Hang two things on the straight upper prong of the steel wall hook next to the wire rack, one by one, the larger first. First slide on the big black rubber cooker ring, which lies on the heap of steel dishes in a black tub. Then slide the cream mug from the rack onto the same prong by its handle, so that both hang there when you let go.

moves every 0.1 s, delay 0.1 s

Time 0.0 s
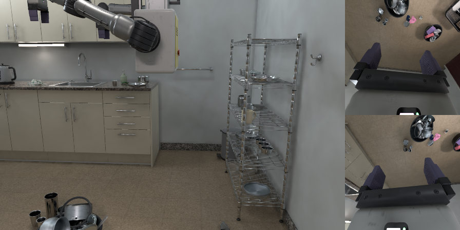C514 R389478716500600500494500400094e469437732 L333462616500600500494500400094e396447575

hold
B500497500
B500490499
B500480497
B500469495
B499458494
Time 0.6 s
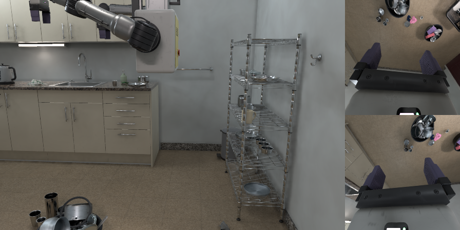C514 R390478722500600500494500400094e470437736 L333462621500600500494500400094e396447579

B499449494
B500442493
B501436492
B501432491
B501429490
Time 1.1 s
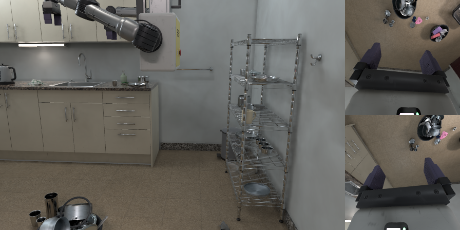C514 R395478752500600500491500400094e475437763 L336462653500600500491500400094e398447607

B502428490
B502427490
B502429491
B503433491
B504439492
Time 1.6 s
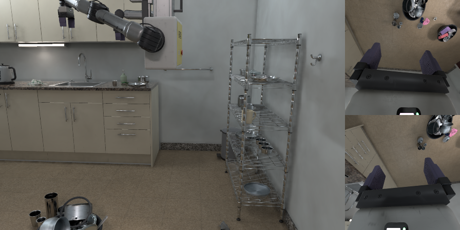C514 R402478789500600500488500401094e482437800 L339462692500600500488500401094e400447647

B503445492
B503452493
B503462495
B502472497
B501482498
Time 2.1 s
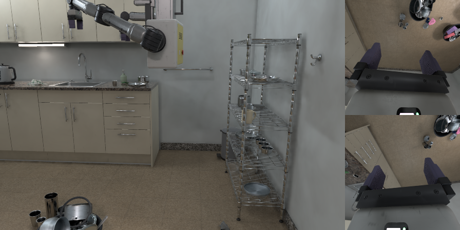C514 R407478820500600500486500401094e488437827 L342462724500600500486500401094e401447676

hold
hold
hold
hold
hold
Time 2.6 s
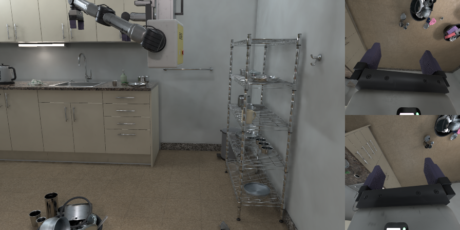C514 R407478822500600500485500401094e488437831 L342462727500600500485500401094e401447681

hold
hold
hold
R500502500 L500502500e500503500
R500507500e500507500 L500507500e500507500
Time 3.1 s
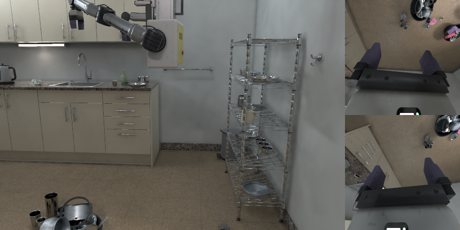C514 R407478823500600500485500401094e488437831 L342462727500600500485500401094e401447681

R500513500e500513500 L500513500e500513500
R500518500e500518500 L500518500e500517500
R500522500e500521500 L500522500e496521494
R500526500e500523501 L500526499e491523486
R500526500e500524501 L500526499e492523488
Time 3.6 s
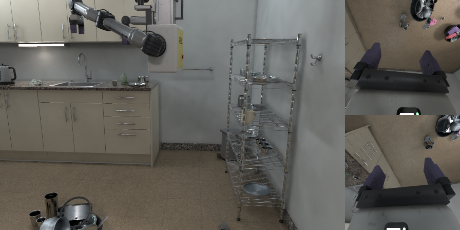C514 R407487823500600500485500401094e488444831 L342471728500600500485500401094e401454680

R500523500e500523500 L500524500e498522496
R500521500e500521500 L501521501e501521501
R500521500e500521500 L500521500e500522500
R500522500e500522500 L500522499e499522498
R500523500e500523500 L500523500e499523499
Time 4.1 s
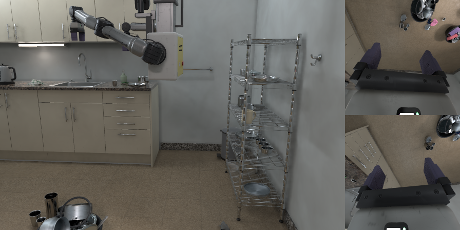C514 R407499823500600500485500401094e488455832 L342483727500600500485500401094e399466677

R500522500e500522500 L500521500e501522501
R500521500e500521500 L500522501e500522500
R500521500e500521500 L500521500e500521499
R500520500e500521500 L500521500e501521500
R500521500e500521500 L500521500e500521500
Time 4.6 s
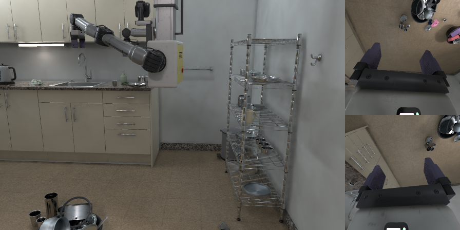C514 R407510823500600500485500401094e488466832 L342494727500600500485500401094e399477677

R500520500e500521500 L500521500e500521500
R500521500e500521500 L500521500e500521499
R500520500e500521500 L500519500e502520502
R500520500e500520500 L500519500e501520501
R500520500e500520499 L500519500e501520500
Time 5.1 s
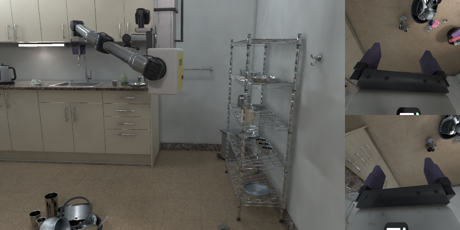C514 R407521823500600500485500401094e488477832 L342504727500600500485500401094e399488677

R500521500e500520499 L500521500e500521500
R500521500e500521500 L500521500e500521500
R500520500e500521500 L500521500e500521500
R500519500e500521500 L500520500e501520500
R500518500e500520499 L500518500e504520505
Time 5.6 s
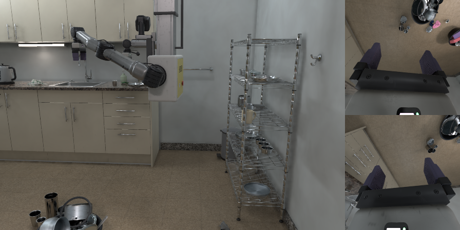C514 R407531823500600500485500401094e488487832 L342515727500600500485500401094e399498677

R500514500e500517498 L500513500e510518514
R500508500e500510498 L500508500e508511511
hold
hold
hold
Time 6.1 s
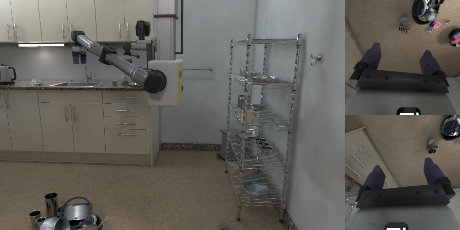C514 R407536823500600500485500401094e488494831 L342520727500600500485500401094e401505681

hold
hold
R500501500 L500501500
R500504500e500504500 L500504500e500504500
R500509500e500509500 L500509500e501509501
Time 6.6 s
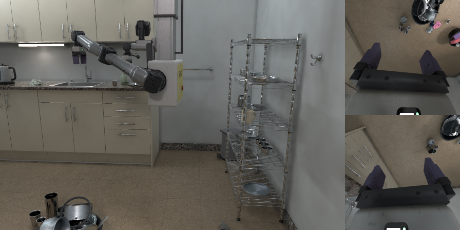C514 R407536823500600500485500401094e488494831 L342520727500600500485500401094e401505681

R501514500e500515500 L500514500e501515501
R501519500e500519500 L501519500e498518497
R500524500e500523500 L500524500e495522493
R500528500e500525501 L500528499e491525487
R500527500e500524501 L500527499e493525490
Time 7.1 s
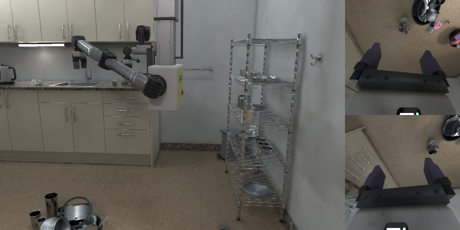C514 R407545823500600500485500401094e489502831 L342529727500600500485500401094e401512680

R500524500e500523500 L500524500e498523497
R500521500e500522500 L500521501e500522501
R500520500e500520500 L500520501e500520500
R500520500e500520500 L500520500e500520500
R500521499e500521500 L500521499e500520498
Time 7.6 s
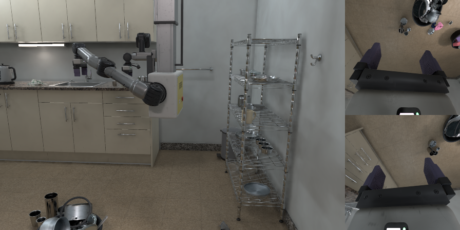C514 R407557823500600500485500401094e489514832 L342541727500600500485500401094e399524677

R500521500e500522500 L500521500e501522501
R500522500e500522500 L500522500e499522499
R500521500e500521500 L500521501e500521500
R500520500e500520500 L500521500e499520499
R500519500e500520499 L500520500e501520501
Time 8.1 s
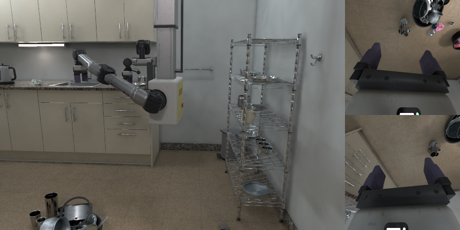C514 R407568822500600500485500401094e489524832 L342552727500600500485500401094e399535677

R500521500e500521499 L500521500e500521500
R500521500e500521500 L500520500e501521501
R500521500e500521500 L500520500e500521500
R500520500e500520500 L500520500e500520499
R500520500e500520500 L500521500e500520500
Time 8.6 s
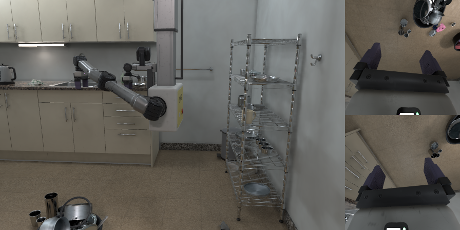C514 R407578823500600500485500401094e489535832 L342562727500600500485500401094e399545677

R500520500e500520499 L500520499e501520500
R500522500e500522500 L500522500e500522500
R500521500e500522500 L500521500e500522501
R500519500e500521500 L500520500e501521502
R500516500e500519499 L500517500e506519508
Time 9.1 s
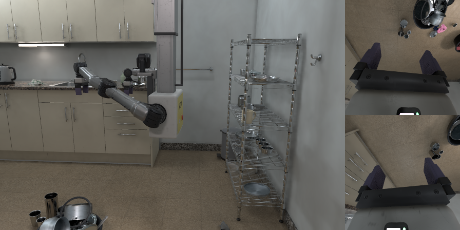C514 R407589822500600500485500401094e489546832 L342573727500600500485500401094e399556677

R500513500e500516498 L500513500e510516514
R500507500 Le507510510
hold
L499500500
hold
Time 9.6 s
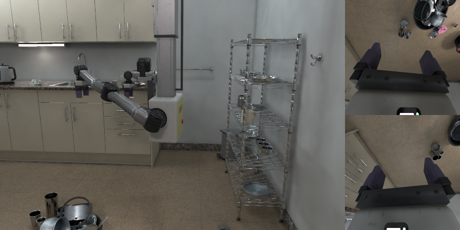C514 R407593823500600500485500401094e489552831 L342577727500600500485500401094e401562681

hold
hold
L494515499502497500460
L488530497504494500460
L481544493507491500460e469523456
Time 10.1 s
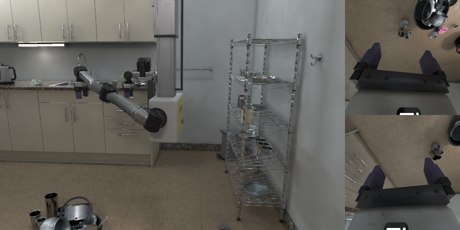C514 R408593823500600500485500401094e489552831 L341581727500600502488502401094e399563679

L479549492508490500500
L478554492509489500500
L479555494509489500460
L479555493509489501460
L479555491508490501460
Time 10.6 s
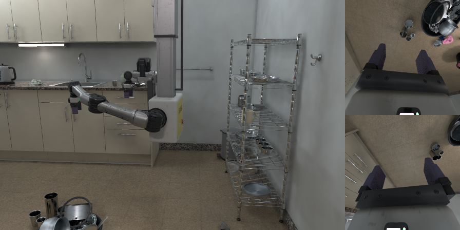C514 R407593823500600500485500401094e489552831 L330607724498599515506515401069e387577660

L482555489508491502468
L486556488508492502500
L490556486508493503500
L494555484507494503500
L497555481507496504500
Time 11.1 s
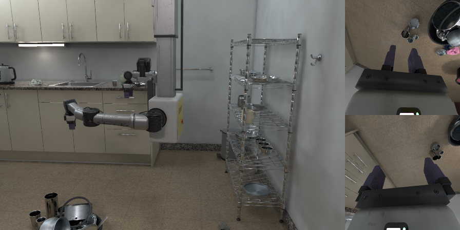C514 R407593823500600500485500401094e489552831 L322635718491596528519529406032e381595646

L501554480507497505500
L505554478506498506500
L509553477505500506500
L512552476505501506500
L513551476505501507500
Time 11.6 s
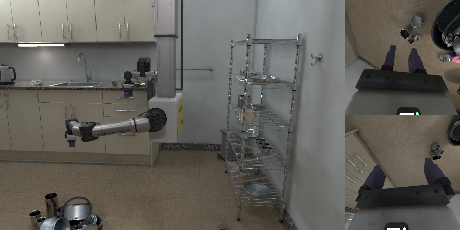C514 R407593822500600500485500401094e489552831 L325662707481591537519540411032e381612626

L514551475505501507500
L514551475505502507500
L515551475505502507500
L515550475504501507500
L514550475504501507500
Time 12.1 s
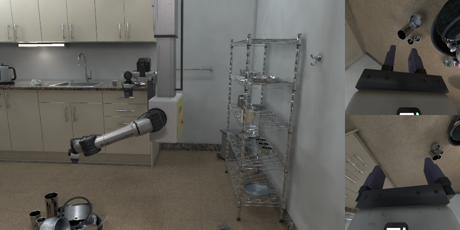C514 R407593822500600500485500401094e489552831 L332688694471584545511550414032e388627609

L514550475504502507500
L515551475505502507500
L515550475505501507500
L514550475505501507500
L514550476504501507500
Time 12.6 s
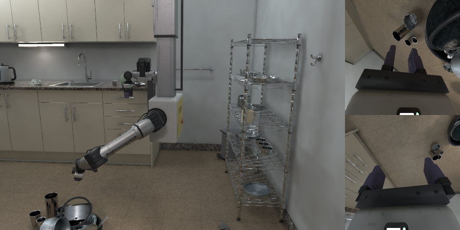C514 R407593822500600500485500401094e489552831 L339714682462576552502557418032e398641598

L514549476504501507500
L513546477504501506500
L511538480503501505500
L508528486502501504500
L504514493
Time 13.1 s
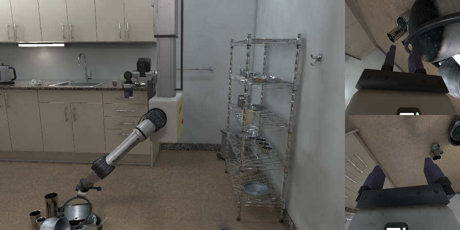C514 R407593822500600500485500401094e489552831 L345735671456569558495562422032e408654595

L501505497501500501500
hold
L499500500
L498500501
L494504506
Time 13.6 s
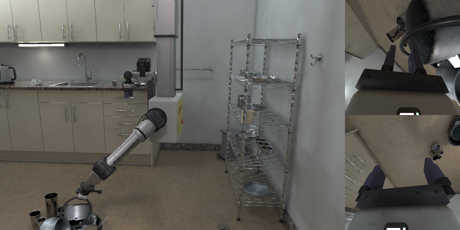C514 R407593822500600500485500401094e489552831 L346739669455567559493563423032e410656596

L489508511
L487511516500499500500
L487513515
L491515513
L492512510
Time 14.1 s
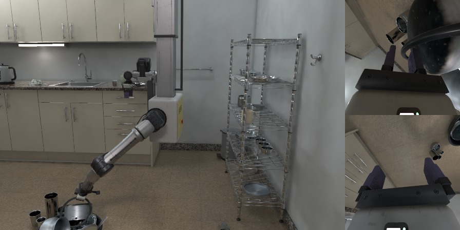C514 R407593823500600500485500401094e488552831 L341744675454567559494563423032e405655606

L495508506
hold
hold
hold
hold
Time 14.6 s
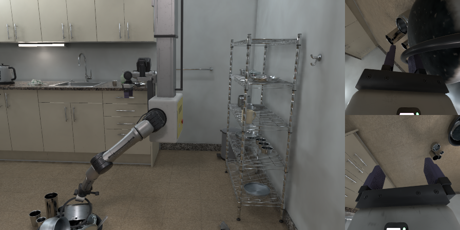C514 R407593822500600500485500401094e488552831 L339746677454567558494563423032e401655614

hold
L500500501500500500468
hold
L500500500
hold
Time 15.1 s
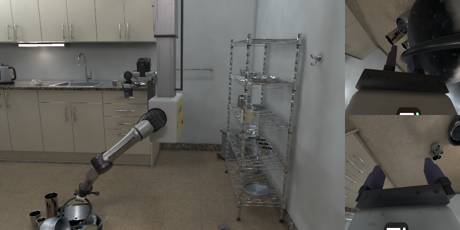C514 R407593823500600500485500401094e489552831 L339746678454567558494563423023e402655614

hold
hold
hold
hold
L501493498
L502482495
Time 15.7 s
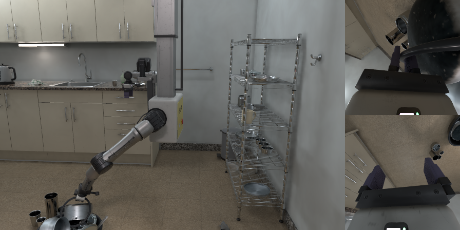C514 R407593823500600500485500401094e489552831 L339746678454567559494563423015e402655614

L503472492
L503467491
L503464492
L503460494
L502454495
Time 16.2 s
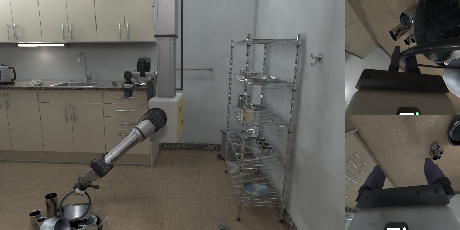C514 R407593822500600500485500401094e489552831 L341731674454567558494563423015e406653599

L501448496501500500500e501478472
L500447492505497500500
L500451484510494499500
L501461477514491499500
L502468474516489499500
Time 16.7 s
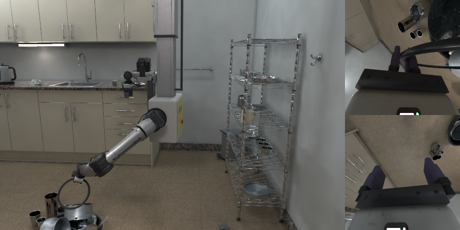C514 R407593823500600500485500401094e489552831 L341708670452564560498568427015e410645583

L502473473516489499500
L501474473516489499500
L500474472516489499500
L501474472517489499500
L501474471517489500500
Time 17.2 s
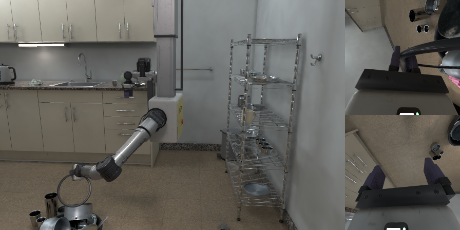C514 R407593823500600500485500401094e489552831 L342692655440545566513587452015e423645570

L502474472516488500500
L501474472516488499500
L501474472516489499500
L500473471517489499500
L500473471517489499500
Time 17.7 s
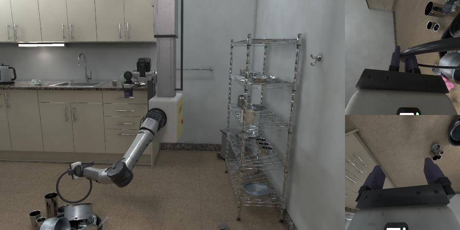C514 R407593823500600500485500401094e489552831 L343678640427527563521596482015e438648562

L501474471516489499500
L501474472516488500500
L501474472516488500500
L501475471516488499500
L501474470516489499500
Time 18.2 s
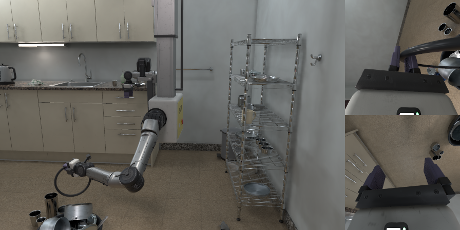C514 R407593822500600500485500401094e489552831 L344666627417513554523597511015e453655561

L501474470517489500500
L502473469517489500500
L502473469517489500500
L503472468517490500500
L503471467517490500500e512514512
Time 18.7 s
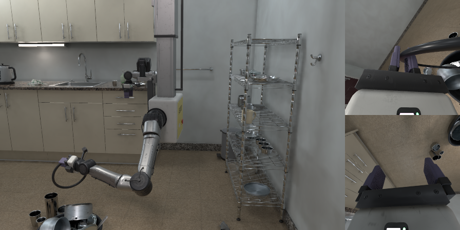C514 R407593822500600500485500401094e489552831 L345651610407499537518587546015e464663566

L504470466518491501500e509512511
L504470465518492501500e506512512
L505470464518492502500e504512513
L506468464518492502500e501511513
L506469463519493503500e497511513
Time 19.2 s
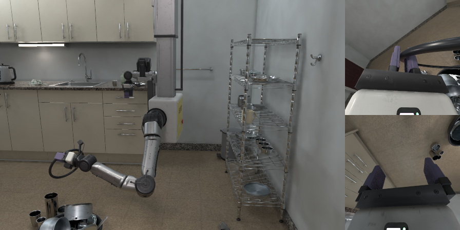C514 R407593822500600500485500401094e489552831 L347636592403489521508568573015e468669572

L506469463519493503500e493511514
L506468462518493502500e489511515
L506468463518493502500e484510516
L506469463519493503500
L506469463519493503500
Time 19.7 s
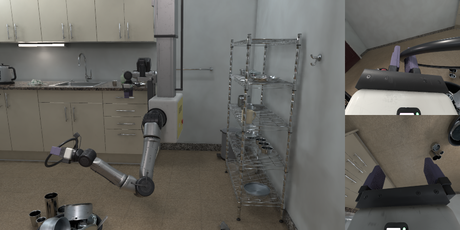C514 R407593822500600500485500401094e489552831 L351620573402480505496541591015e464674578

L506469463518493502500
L506469462518493502500
L507470462519493503500
L507469462519493503500
L507469462519493502500
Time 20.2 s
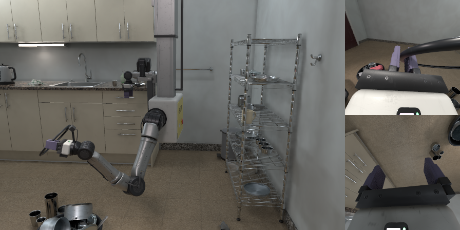C514 R407593822500600500485500401094e489552831 L354604554404477486484509598015e451675584

L507470463518493502500
L507471463518493502500
L507471464517493502500
L506475469516494502500
L505480475512495502500
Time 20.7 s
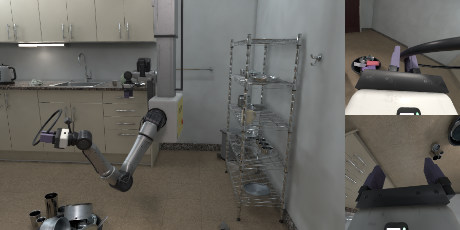C514 R407593823500600500485500401094e489552831 L358589535407481468473478594015e434667583

L503488484508497501500
L502494493
L500499499501499500500
hold
hold
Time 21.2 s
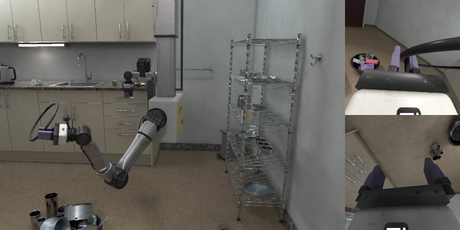C514 R407593822500600500485500401094e489552831 L359585529409483463469468590015e428661581

hold
R500499500 L500498500
R500495500e500495500 L501495500e502495498
R500489500e500489500 L500489500e502489499
R500483500e500483500 L500484500e502483500
R500479500e500479500 L499479500e500479500
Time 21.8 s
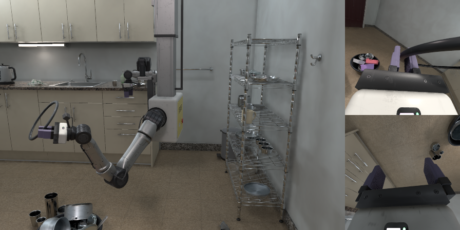C514 R407591823500600500485500401094e489550831 L359583529409483463469469590015e429659580

R500475500e500476499 L500474500e499476499
R500473500e500475499 L500472500e498474498
R500474500e500476499 L500474500e499475499
R500477500e500477500 L500477500e500477500
R500478500e500478500 L500478500e500478500
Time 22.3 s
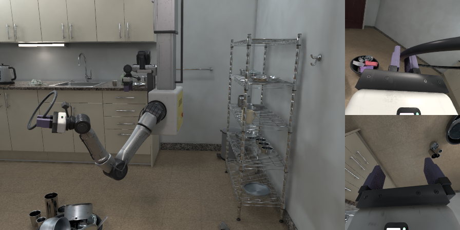C514 R407579823500600500485500401094e489538831 L359570530409483463469469590015e428647580

R500478500e500478500 L500478500e499478500
R500479500e500479500 L500479500e500479500
R500478500e500479500 L500478499e500478500
R500479500e500479500 L500479499e500479500
R500478500e500479500 L500478500e499478500
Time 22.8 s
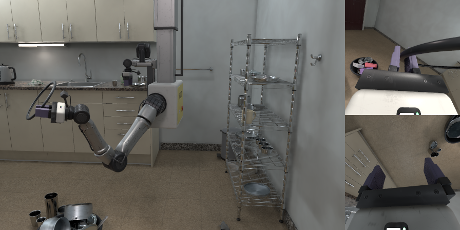C514 R407569823500600500485500401094e489527831 L359560530409483463469469590015e428636580

R500480500e500479500 L500480500e500479501
R500479500e500479500 L500479500e500479501
R500480500e500479500 L500479500e500479501
R500478500e500478500 L500478500e500478500
R500478500e500478500 L500478500e500478500
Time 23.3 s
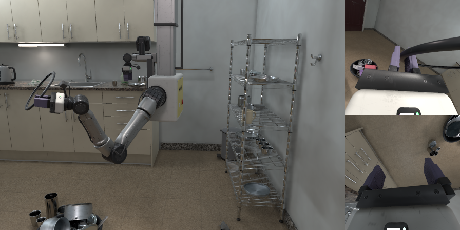C514 R407557823500600500485500401094e489516831 L359548529409483463469469590015e428625580

R500478500e500478500 L500478500e500478500
R500479500e500478500 L500478500e500478500
R500480500e500479501 L500479500e501479501
R500483500e500480502 L500483500e502481503
R500489500e500485501 L500489500e502487503
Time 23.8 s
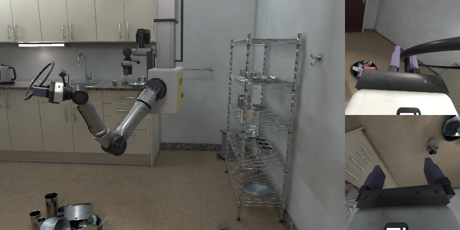C514 R407546823500600500485500401094e489505831 L359537529409483463469469590015e428614580

R500495500e500493500 L500495500
hold
hold
hold
hold
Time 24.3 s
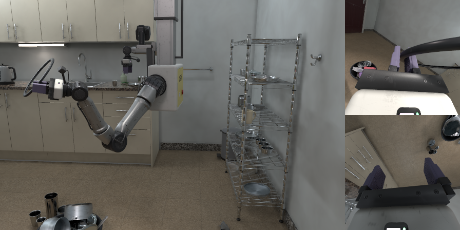C514 R407543823500600500485500401094e489501831 L359534529409483463469469590015e429611580

hold
B500501501
B500501505
B500501509
B500501514
B500501518
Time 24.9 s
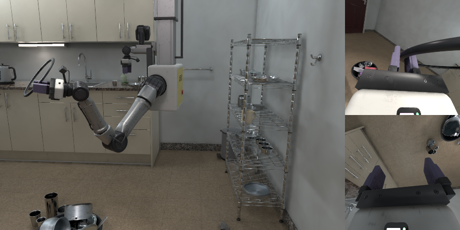C514 R406543821500600500487500401094e487501831 L361534527409483462468469589015e430611579

B500502522
B500502526
B500503530
B500504535
B500505539
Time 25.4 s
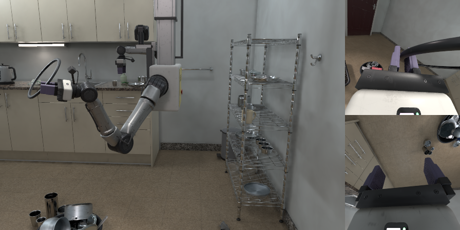C514 R395543813500600500495500400094e475501829 L374534516413483454461469587015e439611574

B500506543
B500507546
B501508550
B501508553
B502510557
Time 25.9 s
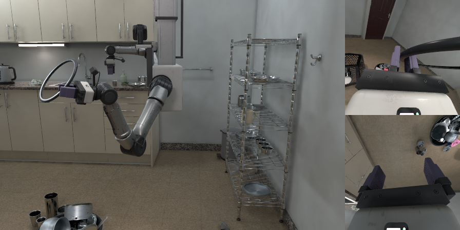C514 R379543796500600500508500400094e454501821 L399534499420483443450469580015e458611564

B502512561
B503513564
B504514567
B506516570
B507518573
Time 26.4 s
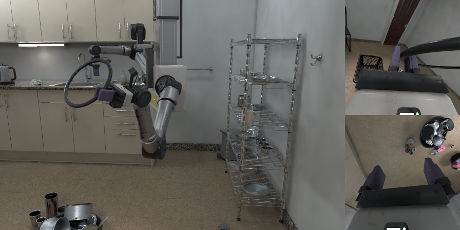C514 R359543763500600500529500404094e425501804 L441534478433483427434469568015e485611553

R500500499 B509519576
B511519578
B512520580
B514521582
B517522584
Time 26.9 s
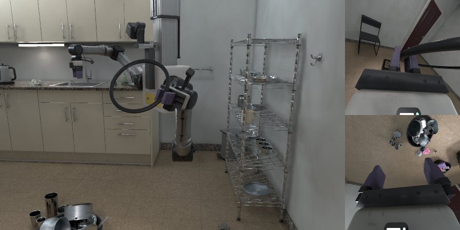C514 R339542709500600500556500417094e394501770 L501534460457483411417469546015e518611545

B520522586
B522522588
B524522590
B526521590
B528519592
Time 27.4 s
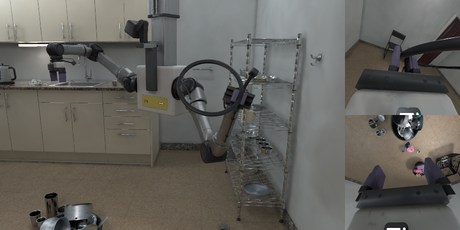C514 R333542646500600500578500438094e367501721 L563534458486483402407469518015e554611544

B530518592
B532517593
B534514593
B534512593
B535510594
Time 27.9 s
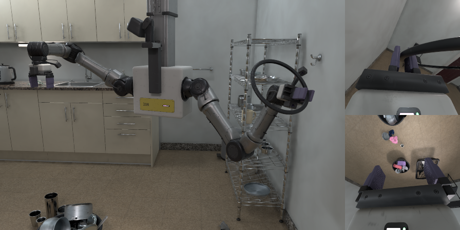C514 R343543578500600500594500466094e351501659 L622534474519483403406469487015e585611552

B535507594
B535505593
B534503593
B533500591
B532498591
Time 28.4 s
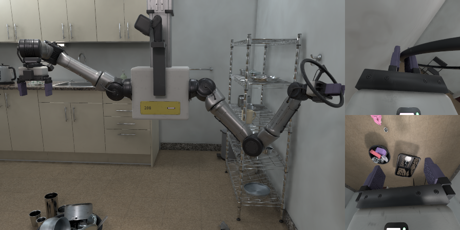C514 R366542521500600500600500496094e350501594 L663534504547483413414469460015e606611570

B531496590
B529495588
B527493587
B525492585
B523491583
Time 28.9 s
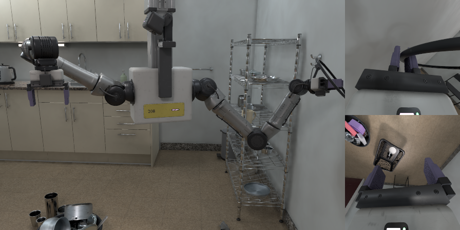C514 R406542468500600500595500530094e363501537 L691534554574483434433469433015e614611594

B520491581
B518490579
B516490576
B514490573
B512491570
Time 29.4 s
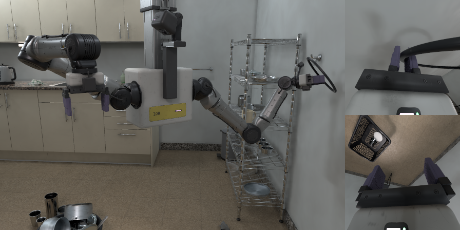C514 R447543439500600500583500556094e386501493 L695534602589483458455469417015e611611619

L500500500 B510492568
B508492565
B506492562
B506493558
B505495554
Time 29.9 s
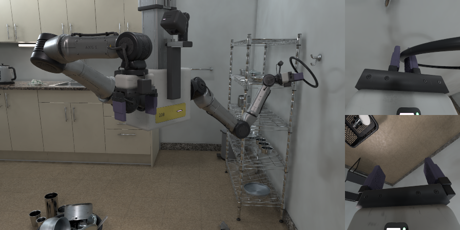C514 R484543428500600500567500574094e411501466 L686534645597483480476469408015e600611641

B504495550
B502496547
B502496544
B502497540
B502498536
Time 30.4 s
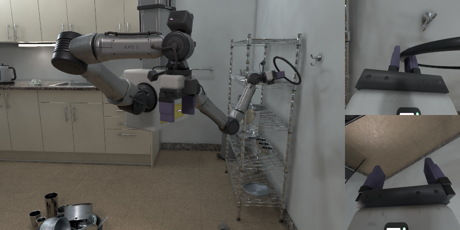C514 R511543427500600500553500585094e433501452 L672534677599483498492469405015e588611658

B501498532
B500498527
B500499523
B501500519
B500500515
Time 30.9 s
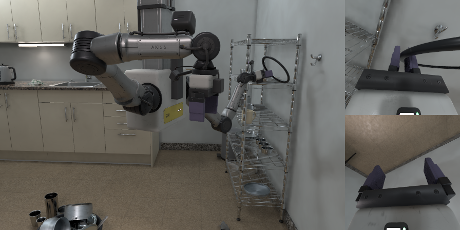C514 R527543430500600500543500590094e448501446 L661534695598483508503469405015e579611667

B500499510
B500500506
hold
hold
hold
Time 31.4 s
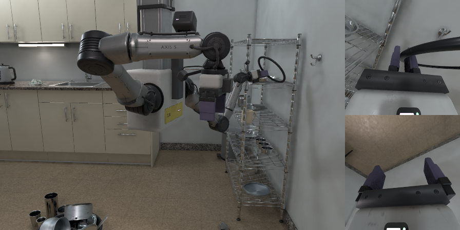C514 R533542431500600500540500592094e452501444 L657534701598483512506469405015e576611670

hold
hold
hold
hold
L507501495499502504500
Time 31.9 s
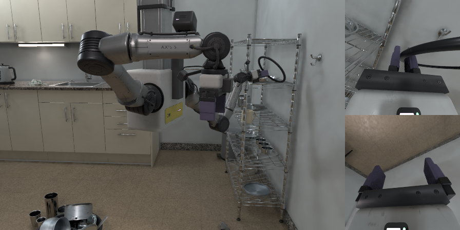C514 R533543431500600500540500592094e452501444 L657534701598483512506469405015e576611670

L515502490497505509500
L521501486496507512500
L523501484496507513500
L523502483496507514500
L523502483495507514500
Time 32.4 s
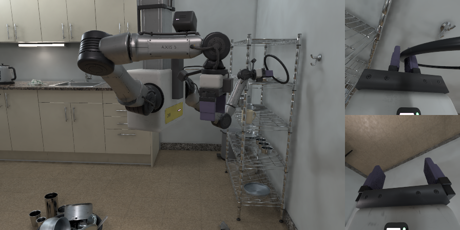C514 R533543431500600500540500592094e452501444 L663535697600496505503465406015e580605673

L523502483495508514500
L523502483496508514500
L522502484496508514500
L521502483495508513500
L521502483495507513500e517474496
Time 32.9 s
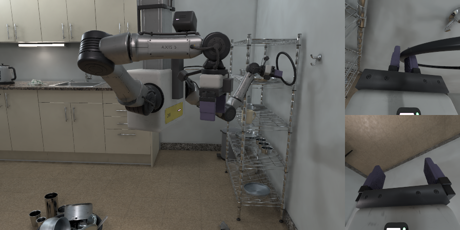C514 R533543431500600500540500592094e452501444 L676536687597523490501458409015e588592676

L522502483496507514500e518472494
L522501483496508514500e518470493
L522501484496508513500
L524501484496507512500
L528502486496506511500
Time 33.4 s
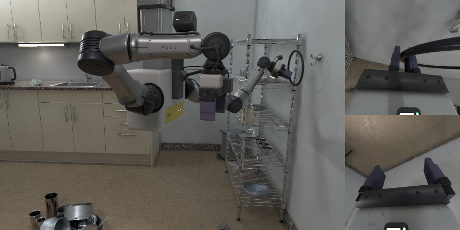C514 R533543431500600500540500592094e452501444 L688537679586544475499451413015e596578673

L531501489497504508500
L533501493
L532501496500500501500
L529503497
L522507499
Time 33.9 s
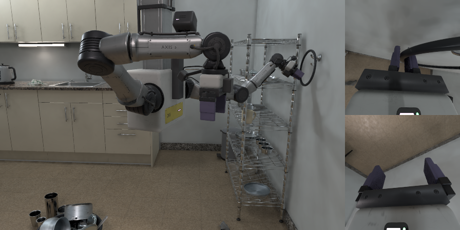C514 R533543431500600500540500592094e452501444 L703538674579553468500448415015e604561667

L514512499
L508514499
L505514499
L503508500
hold
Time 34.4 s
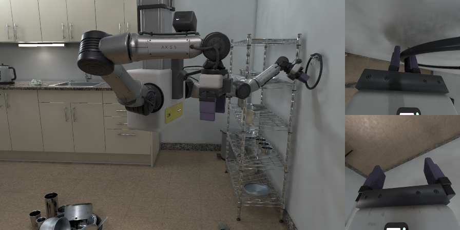C514 R533543431500600500540500592094e452501444 L710543673579553469500448414015e605557665

hold
L500500500
L500501500500500500540
L500501500500500500540
L500500500500500500540
L500500500500500500540
L500500500500500500540
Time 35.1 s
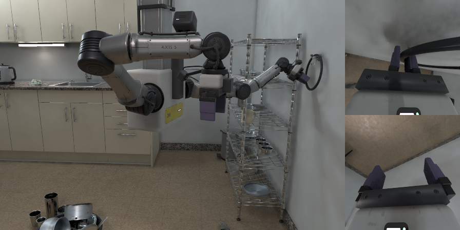C514 R533543431500600500540500592094e452501444 L711544674579553468500448415016e605557665

L500500500500500500540
L500500500500500500540
L500500500500500500540
L500500500500500500540
L500500500500500500533
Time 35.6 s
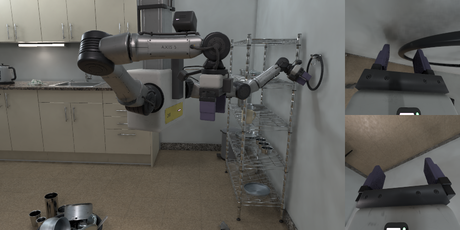C514 R533543431500600500540500592094e452501444 L711544674579553468500448415062e605557665

hold
hold
hold
hold
L498499501
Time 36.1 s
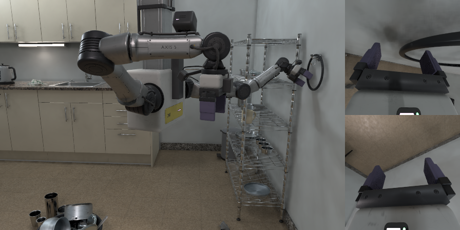C514 R533543431500600500540500592094e452501444 L711544674579553468500448415094e605557665

L490493504e498507502
L479487508e496513507
L470484511e492518513
L465489513501500499500e489524517
L459501514503500497500e482538521
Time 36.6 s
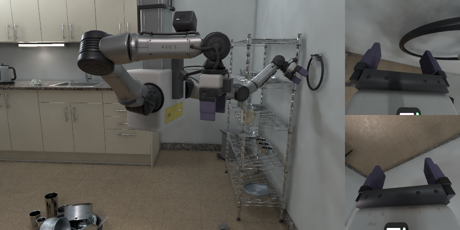C514 R533543431500600500540500592094e452501444 L703540676579552469500448414094e603562667

L453515513505500495500e474551523
L449525512506499495500e468556522
L449528511506499494500e465554518
L450529511506500494500e464552513
L450528512506500494500e463549508
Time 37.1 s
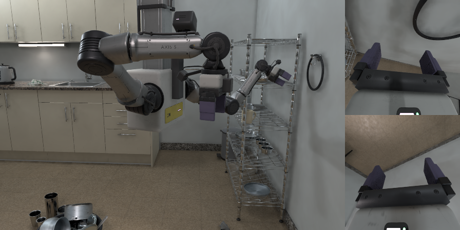C514 R533542431500600500540500592094e452501444 L682545682583549474498455411094e590586678

L449528512506499494500e462546504
L449528512506499494500e462544500
L450529511506499494500e461542496
L450529512507499494500e460540493
L450529512507499494500e458537490
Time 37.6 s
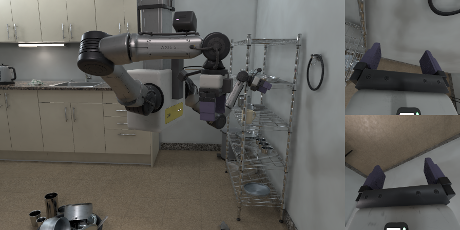C514 R533543431500600500540500592094e452501444 L654560688589541480495466406094e571609679

L449529512506500494500e457535488
L449529513506500494500e455533485
L451529515506500494500e455530484
L454530520506500494500e456525484
L459531526506501494500e458520486
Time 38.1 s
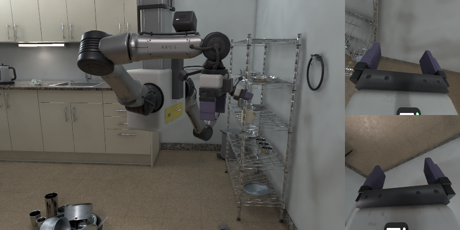C514 R533542431500600500540500592094e452501444 L628575695593532485493477403094e549627672

L465532534506502494500e463514492
L473531540505504495500e471507499
L482529546504505496500e482500508
L490527550504505496500e490494515
L496526553504506496500e497490522
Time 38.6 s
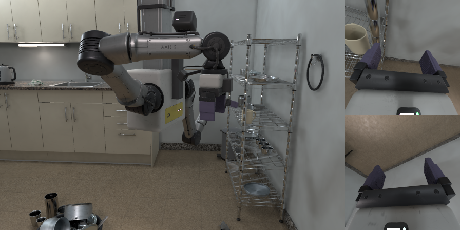C514 R533542431500600500540500592094e452501444 L612590712595525483486488402094e532633670

L499524553504506497500e501485527
L500524553503506497500e504482530
L500524553503506497500e506478531
L500525553503506497500e508474534
L502524551503506498500e511468537
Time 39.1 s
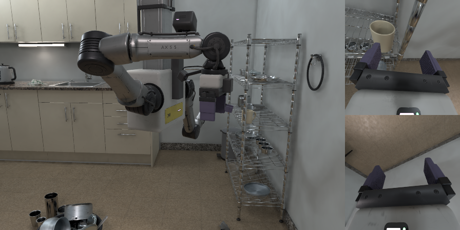C514 R533543431500600500540500592094e452501444 L611602736595520475475494403094e533625683

L512522540503508498500
L523517526503509498500
L528510507502509499500
L526503494501507501500
L516501491
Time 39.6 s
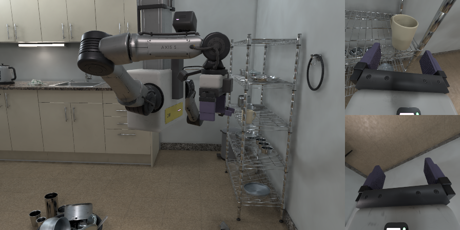C514 R533543431500600500540500592094e452501444 L618612756591516461460501408094e542608700

L506501495500501501500
hold
hold
L508501497
L516503492
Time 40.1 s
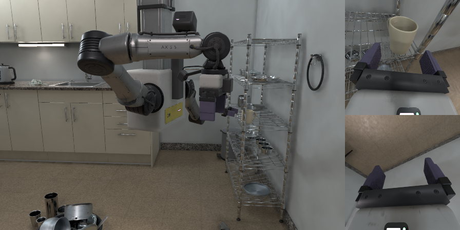C514 R533543431500600500540500592094e452501444 L622612754589517458457500410094e544606700

L521504490
L521505490
L520504491e514500494
L520504491e514500493
L520504490e513499494
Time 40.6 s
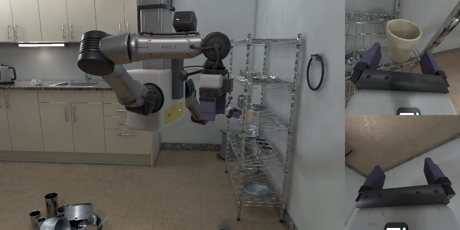C514 R533543431500600500540500592094e452501444 L631614750589517458457500410094e549606698

L520504490
L519504491
L517504492
L511502495
hold
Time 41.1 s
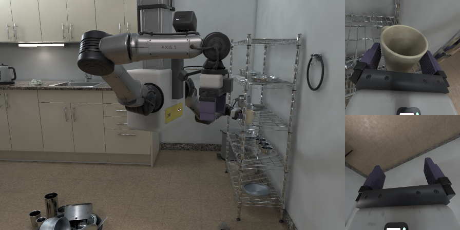C514 R533543431500600500540500592094e452501444 L641616745589517458457500410094e555605696

hold
hold
L500500500500500500460
L501500500499500500460
L500500500499500500460
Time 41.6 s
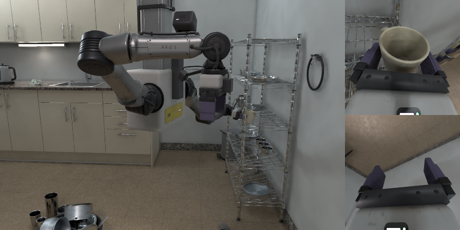C514 R533543431500600500540500592094e452501444 L642617744589517458457500410094e556605695

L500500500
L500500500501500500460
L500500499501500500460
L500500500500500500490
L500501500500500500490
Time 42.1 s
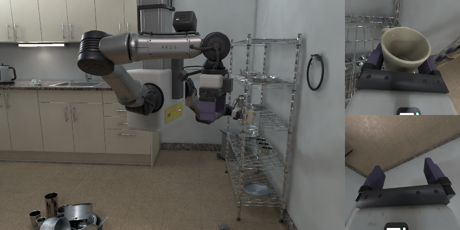C514 R533543431500600500540500592094e452501444 L642617744589517458457500410078e556605695

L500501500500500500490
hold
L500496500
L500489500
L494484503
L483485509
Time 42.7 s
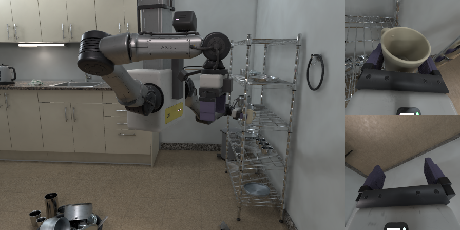C514 R533543431500600500540500592094e452501444 L642615744589518458457500410078e556605696

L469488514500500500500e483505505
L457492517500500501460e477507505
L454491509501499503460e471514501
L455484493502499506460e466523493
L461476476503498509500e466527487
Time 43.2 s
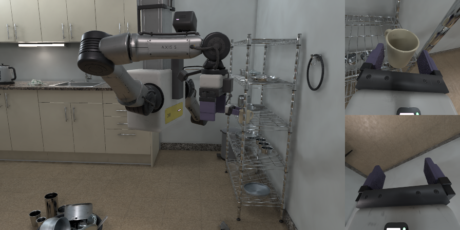C514 R533543431500600500540500592094e452501444 L626609750589520459458500409080e546608697

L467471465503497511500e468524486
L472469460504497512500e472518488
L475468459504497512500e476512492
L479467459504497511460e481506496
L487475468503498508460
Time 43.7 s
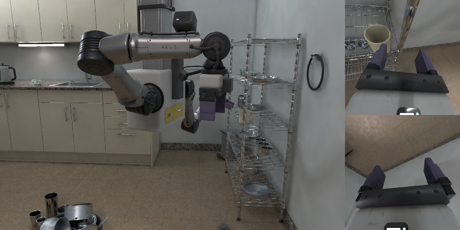C514 R533542431500600500540500592094e452501444 L609595734586539466464499407064e530619691

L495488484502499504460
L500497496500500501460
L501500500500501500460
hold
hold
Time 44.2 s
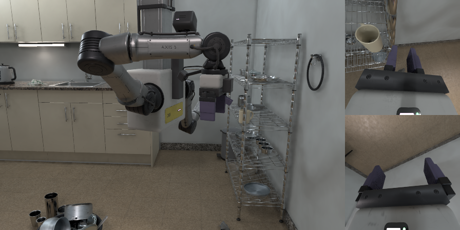C514 R533543431500600500540500592094e452501444 L606588726583546469466499406022e527619691

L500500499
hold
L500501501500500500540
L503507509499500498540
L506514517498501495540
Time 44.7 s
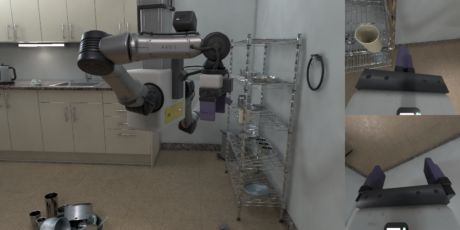C514 R533543431500600500540500592094e452501444 L606588726583546469465499406000e527619691

L509519523497501493540
L509520525498501493540
L509521525498501493540
L509521525498502493540
L509521525497501493540e514494504
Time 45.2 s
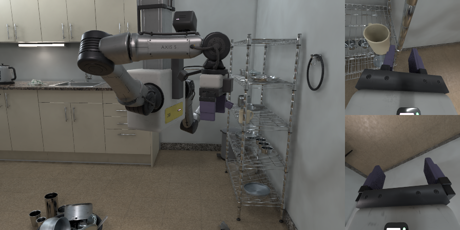C514 R533543431500600500540500592094e452501444 L610597736587536465463499407039e530619691

L509520525497501493540e515492505
L509520524498501493537e515489508
L509521524498501493500
L508519523498501494500
L507516520498501495500
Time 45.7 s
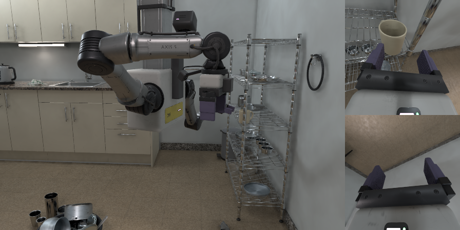C514 R533542431500600500540500592094e452501444 L615608749589523461460500408084e537614695

L504510513
hold
hold
hold
hold
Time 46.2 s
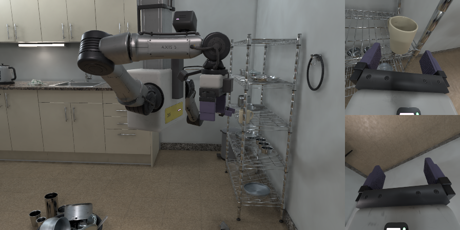C514 R533543431500600500540500592094e452501444 L616612754590518460459500409094e541609699

hold
L509502497
L517504492
L522504490
L522504490
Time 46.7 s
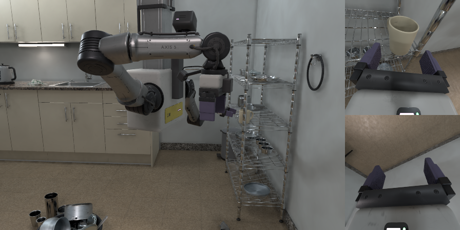C514 R533543431500600500540500592094e452501444 L619613753590518460460500409094e542609698

L521504490500500499500
L521504490e514501493
L521504490e515501493
L521504490
L520504491
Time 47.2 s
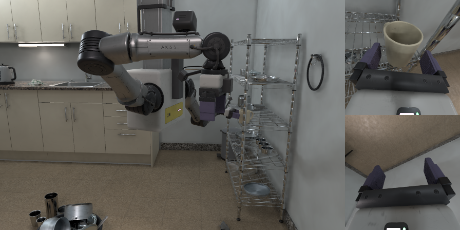C514 R533543431500600500540500592094e452501444 L630615748590517460460500409094e549609695

L518503492
L511502495
hold
L500501500
hold
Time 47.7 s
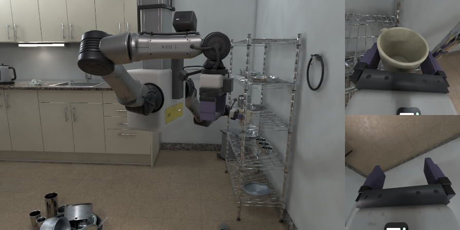C514 R533542431500600500540500592094e452501444 L638617745590517460460500409094e552609694

L500500500500500500460
L500499500500500500460
L500500500499500500460
hold
L500500500500500500460
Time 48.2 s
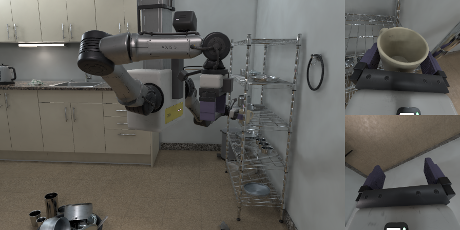C514 R533543431500600500540500592094e452501444 L638617745590517460460500409091e552609694

L500500500500500500460
L500500500500500500490
L500500500500500500490
L500500500500500500490
hold
L500499500
L500492500
L498486501
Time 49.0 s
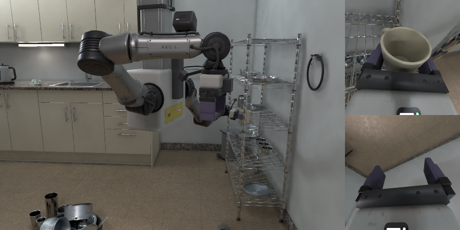C514 R533543431500600500540500592094e452501444 L638617745590517460460500409078e553609694

L489484505
L478486510500499500500
L464488511501498501500e479509501
L456487507501498503500e474514497
L458481491501498506500
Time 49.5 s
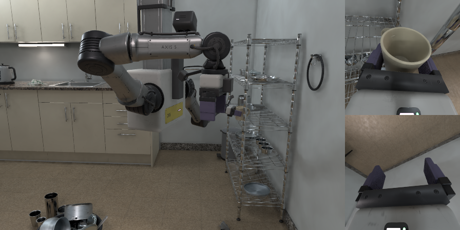C514 R533542431500600500540500592094e452501444 L632611747590518461461499408078e547610695

L464474476502498509500
L469468466503498511500
L472468463503498512500e474513492
L475466462504498511500e480508495
L479465461504498511500e484503499
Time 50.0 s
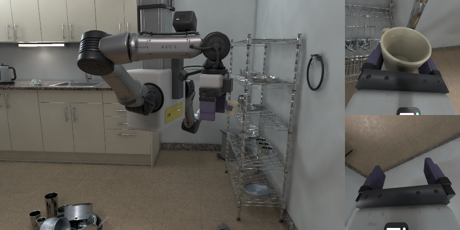C514 R533542431500600500540500592094e452501444 L611598736588534467466497406078e531619691

L485463459505498511500e488497505
L492462459505497511500e495492510
L499460460506497510500e494483520
L506461461506497509500e495475527
L512462461507497508500e505470529
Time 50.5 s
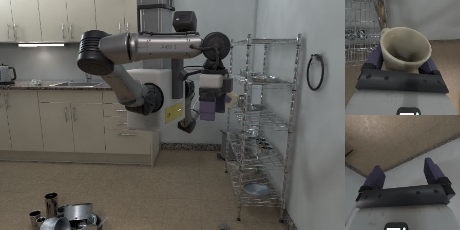C514 R533542431500600500540500592094e452501444 L604580716581554476471500404078e525617694

L517461462507496507500
L522461463507496505500
L525462465507495504500
L528464467507495502500
L531464469507494500500
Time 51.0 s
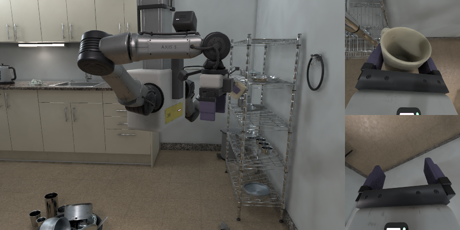C514 R533542431500600500540500592094e452501444 L613561697575565489478508403078e534599708

L535465470507493498500
L537466472507493497500
L540467474507493495500
L541468475507493494500
L542468476507492493500
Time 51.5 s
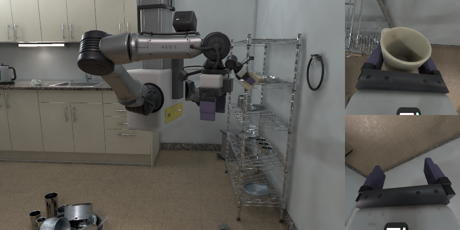C514 R533543431500600500540500592094e452501444 L631544682577564506491521403078e551573715

L543467476507492493500
L543468477506492493500
L543468476506492493500
L542468476507492493500
L542467476507492493500
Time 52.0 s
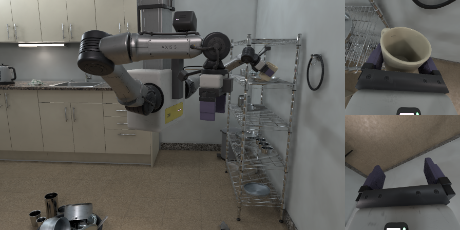C514 R533543431500600500540500592094e452501444 L653528670581553525507532406078e564539712

L542467476507492493500
L542468476507492493500e527452459
L543467476507492493500e528459454
L542468476506493493500e528466451
L540470477506493493500
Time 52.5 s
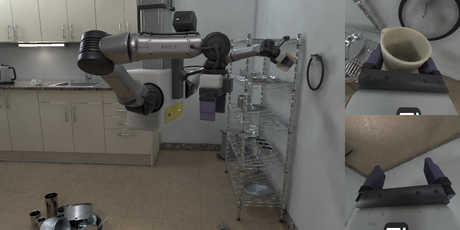C514 R533543431500600500540500592094e452501444 L674512658582540542525542413078e578511692

L538474479505494494500
L532482484
L525490489501499499500
L514496496
L506498500
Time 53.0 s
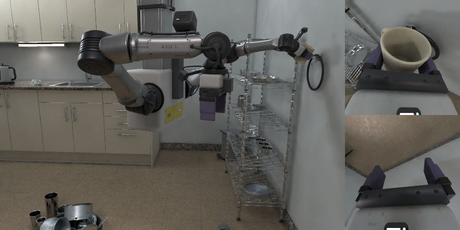C514 R533542431500600500540500592094e452501444 L692502648580531551535545418078e588501671

hold
hold
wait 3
L500499501
hold
L501499501501500500500
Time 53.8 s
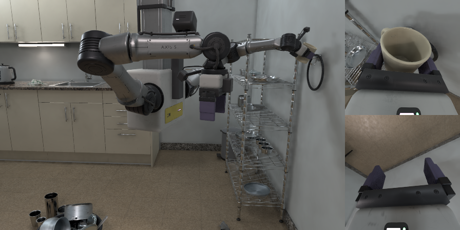C514 R533543431500600500540500592094e452501444 L693502648580531551535545418078e589501669

hold
L500499500
L502501499
L505506498
L508510496
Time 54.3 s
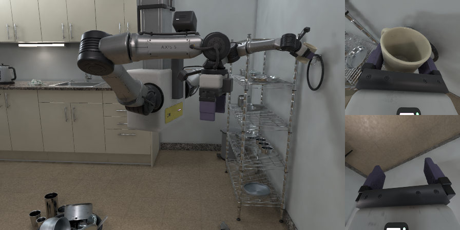C514 R533543431500600500540500592094e452501444 L694502648580530551535546418078e589501669

L509512495500499500500
L509512495
L509511496
L508510497
L507509498
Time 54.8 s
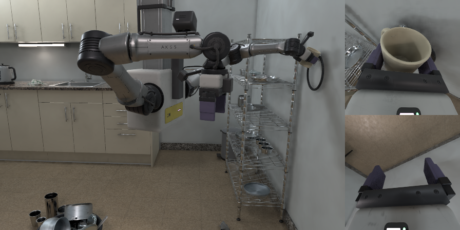C514 R533543431500600500540500592094e452501444 L698508646580531552536546418078e592503665

L506508498
L505507499501500500500e505507498
L504505499502501499500e503506501
L503503500502501498500
L502502500501501498500
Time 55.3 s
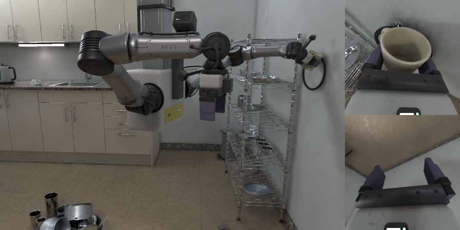C514 R533543431500600500540500592094e452501444 L701512645580530552535546419078e595506664

L501502501501501498500
L501502501501501498500
L501502501502501498500
L501502500502500498500
L501502500501500498500
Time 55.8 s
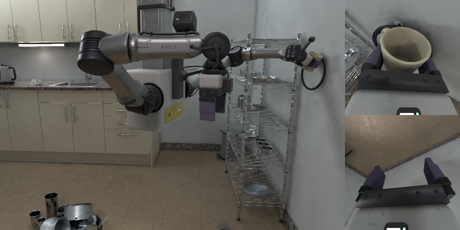C514 R533543431500600500540500592094e452501444 L701513645582525551536547419078e594506665

L502502500501501499500
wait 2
L501500500
hold
L501500500500500500516
hold
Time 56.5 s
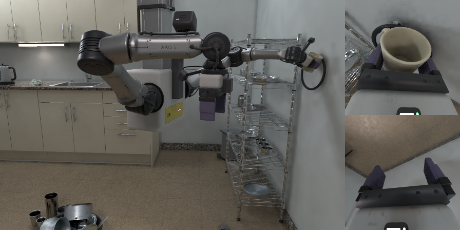C514 R533543431500600500540500592094e452501444 L701514645583523551537547420078e594507666

hold
L501500500
hold
hold
hold
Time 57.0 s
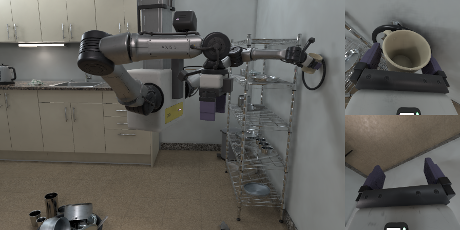C514 R533543431500600500540500592094e452501444 L702514645583522551537547420094e595507666

hold
L496499498
L488497493
L481495489
L479494487
L476493486
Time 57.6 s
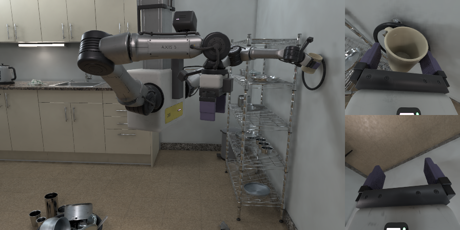C514 R533543431500600500540500592094e452501444 L697513643583522551537547420094e593505667

L473492485
L469490484
L467488484e491492507
L469488485
L475490487
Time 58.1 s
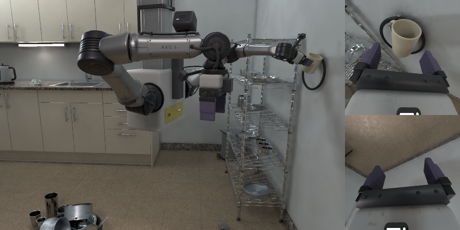C514 R533543431500600500540500592094e452501444 L683508635583522551537547420094e588501670

L483493491
L492497496
hold
hold
hold
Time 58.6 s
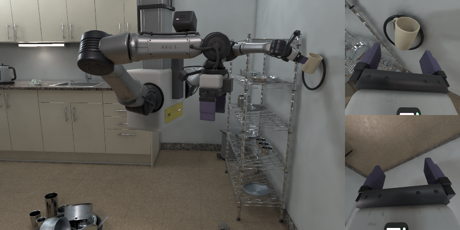C514 R533543431500600500540500592094e452501444 L675505631583522551537547420094e586498671

hold
hold
hold
hold
hold
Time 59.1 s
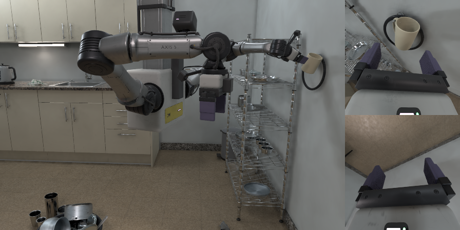C514 R533543431500600500540500592094e452501444 L675505631583523551537547420094e586498671

hold
hold
hold
hold
hold
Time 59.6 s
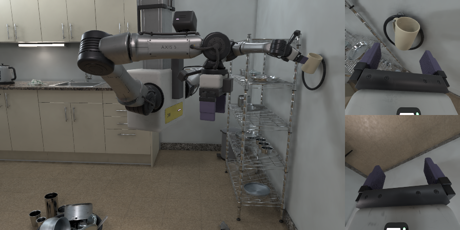C514 R533543431500600500540500592094e452501444 L675505631583523551537547420094e586498671

done
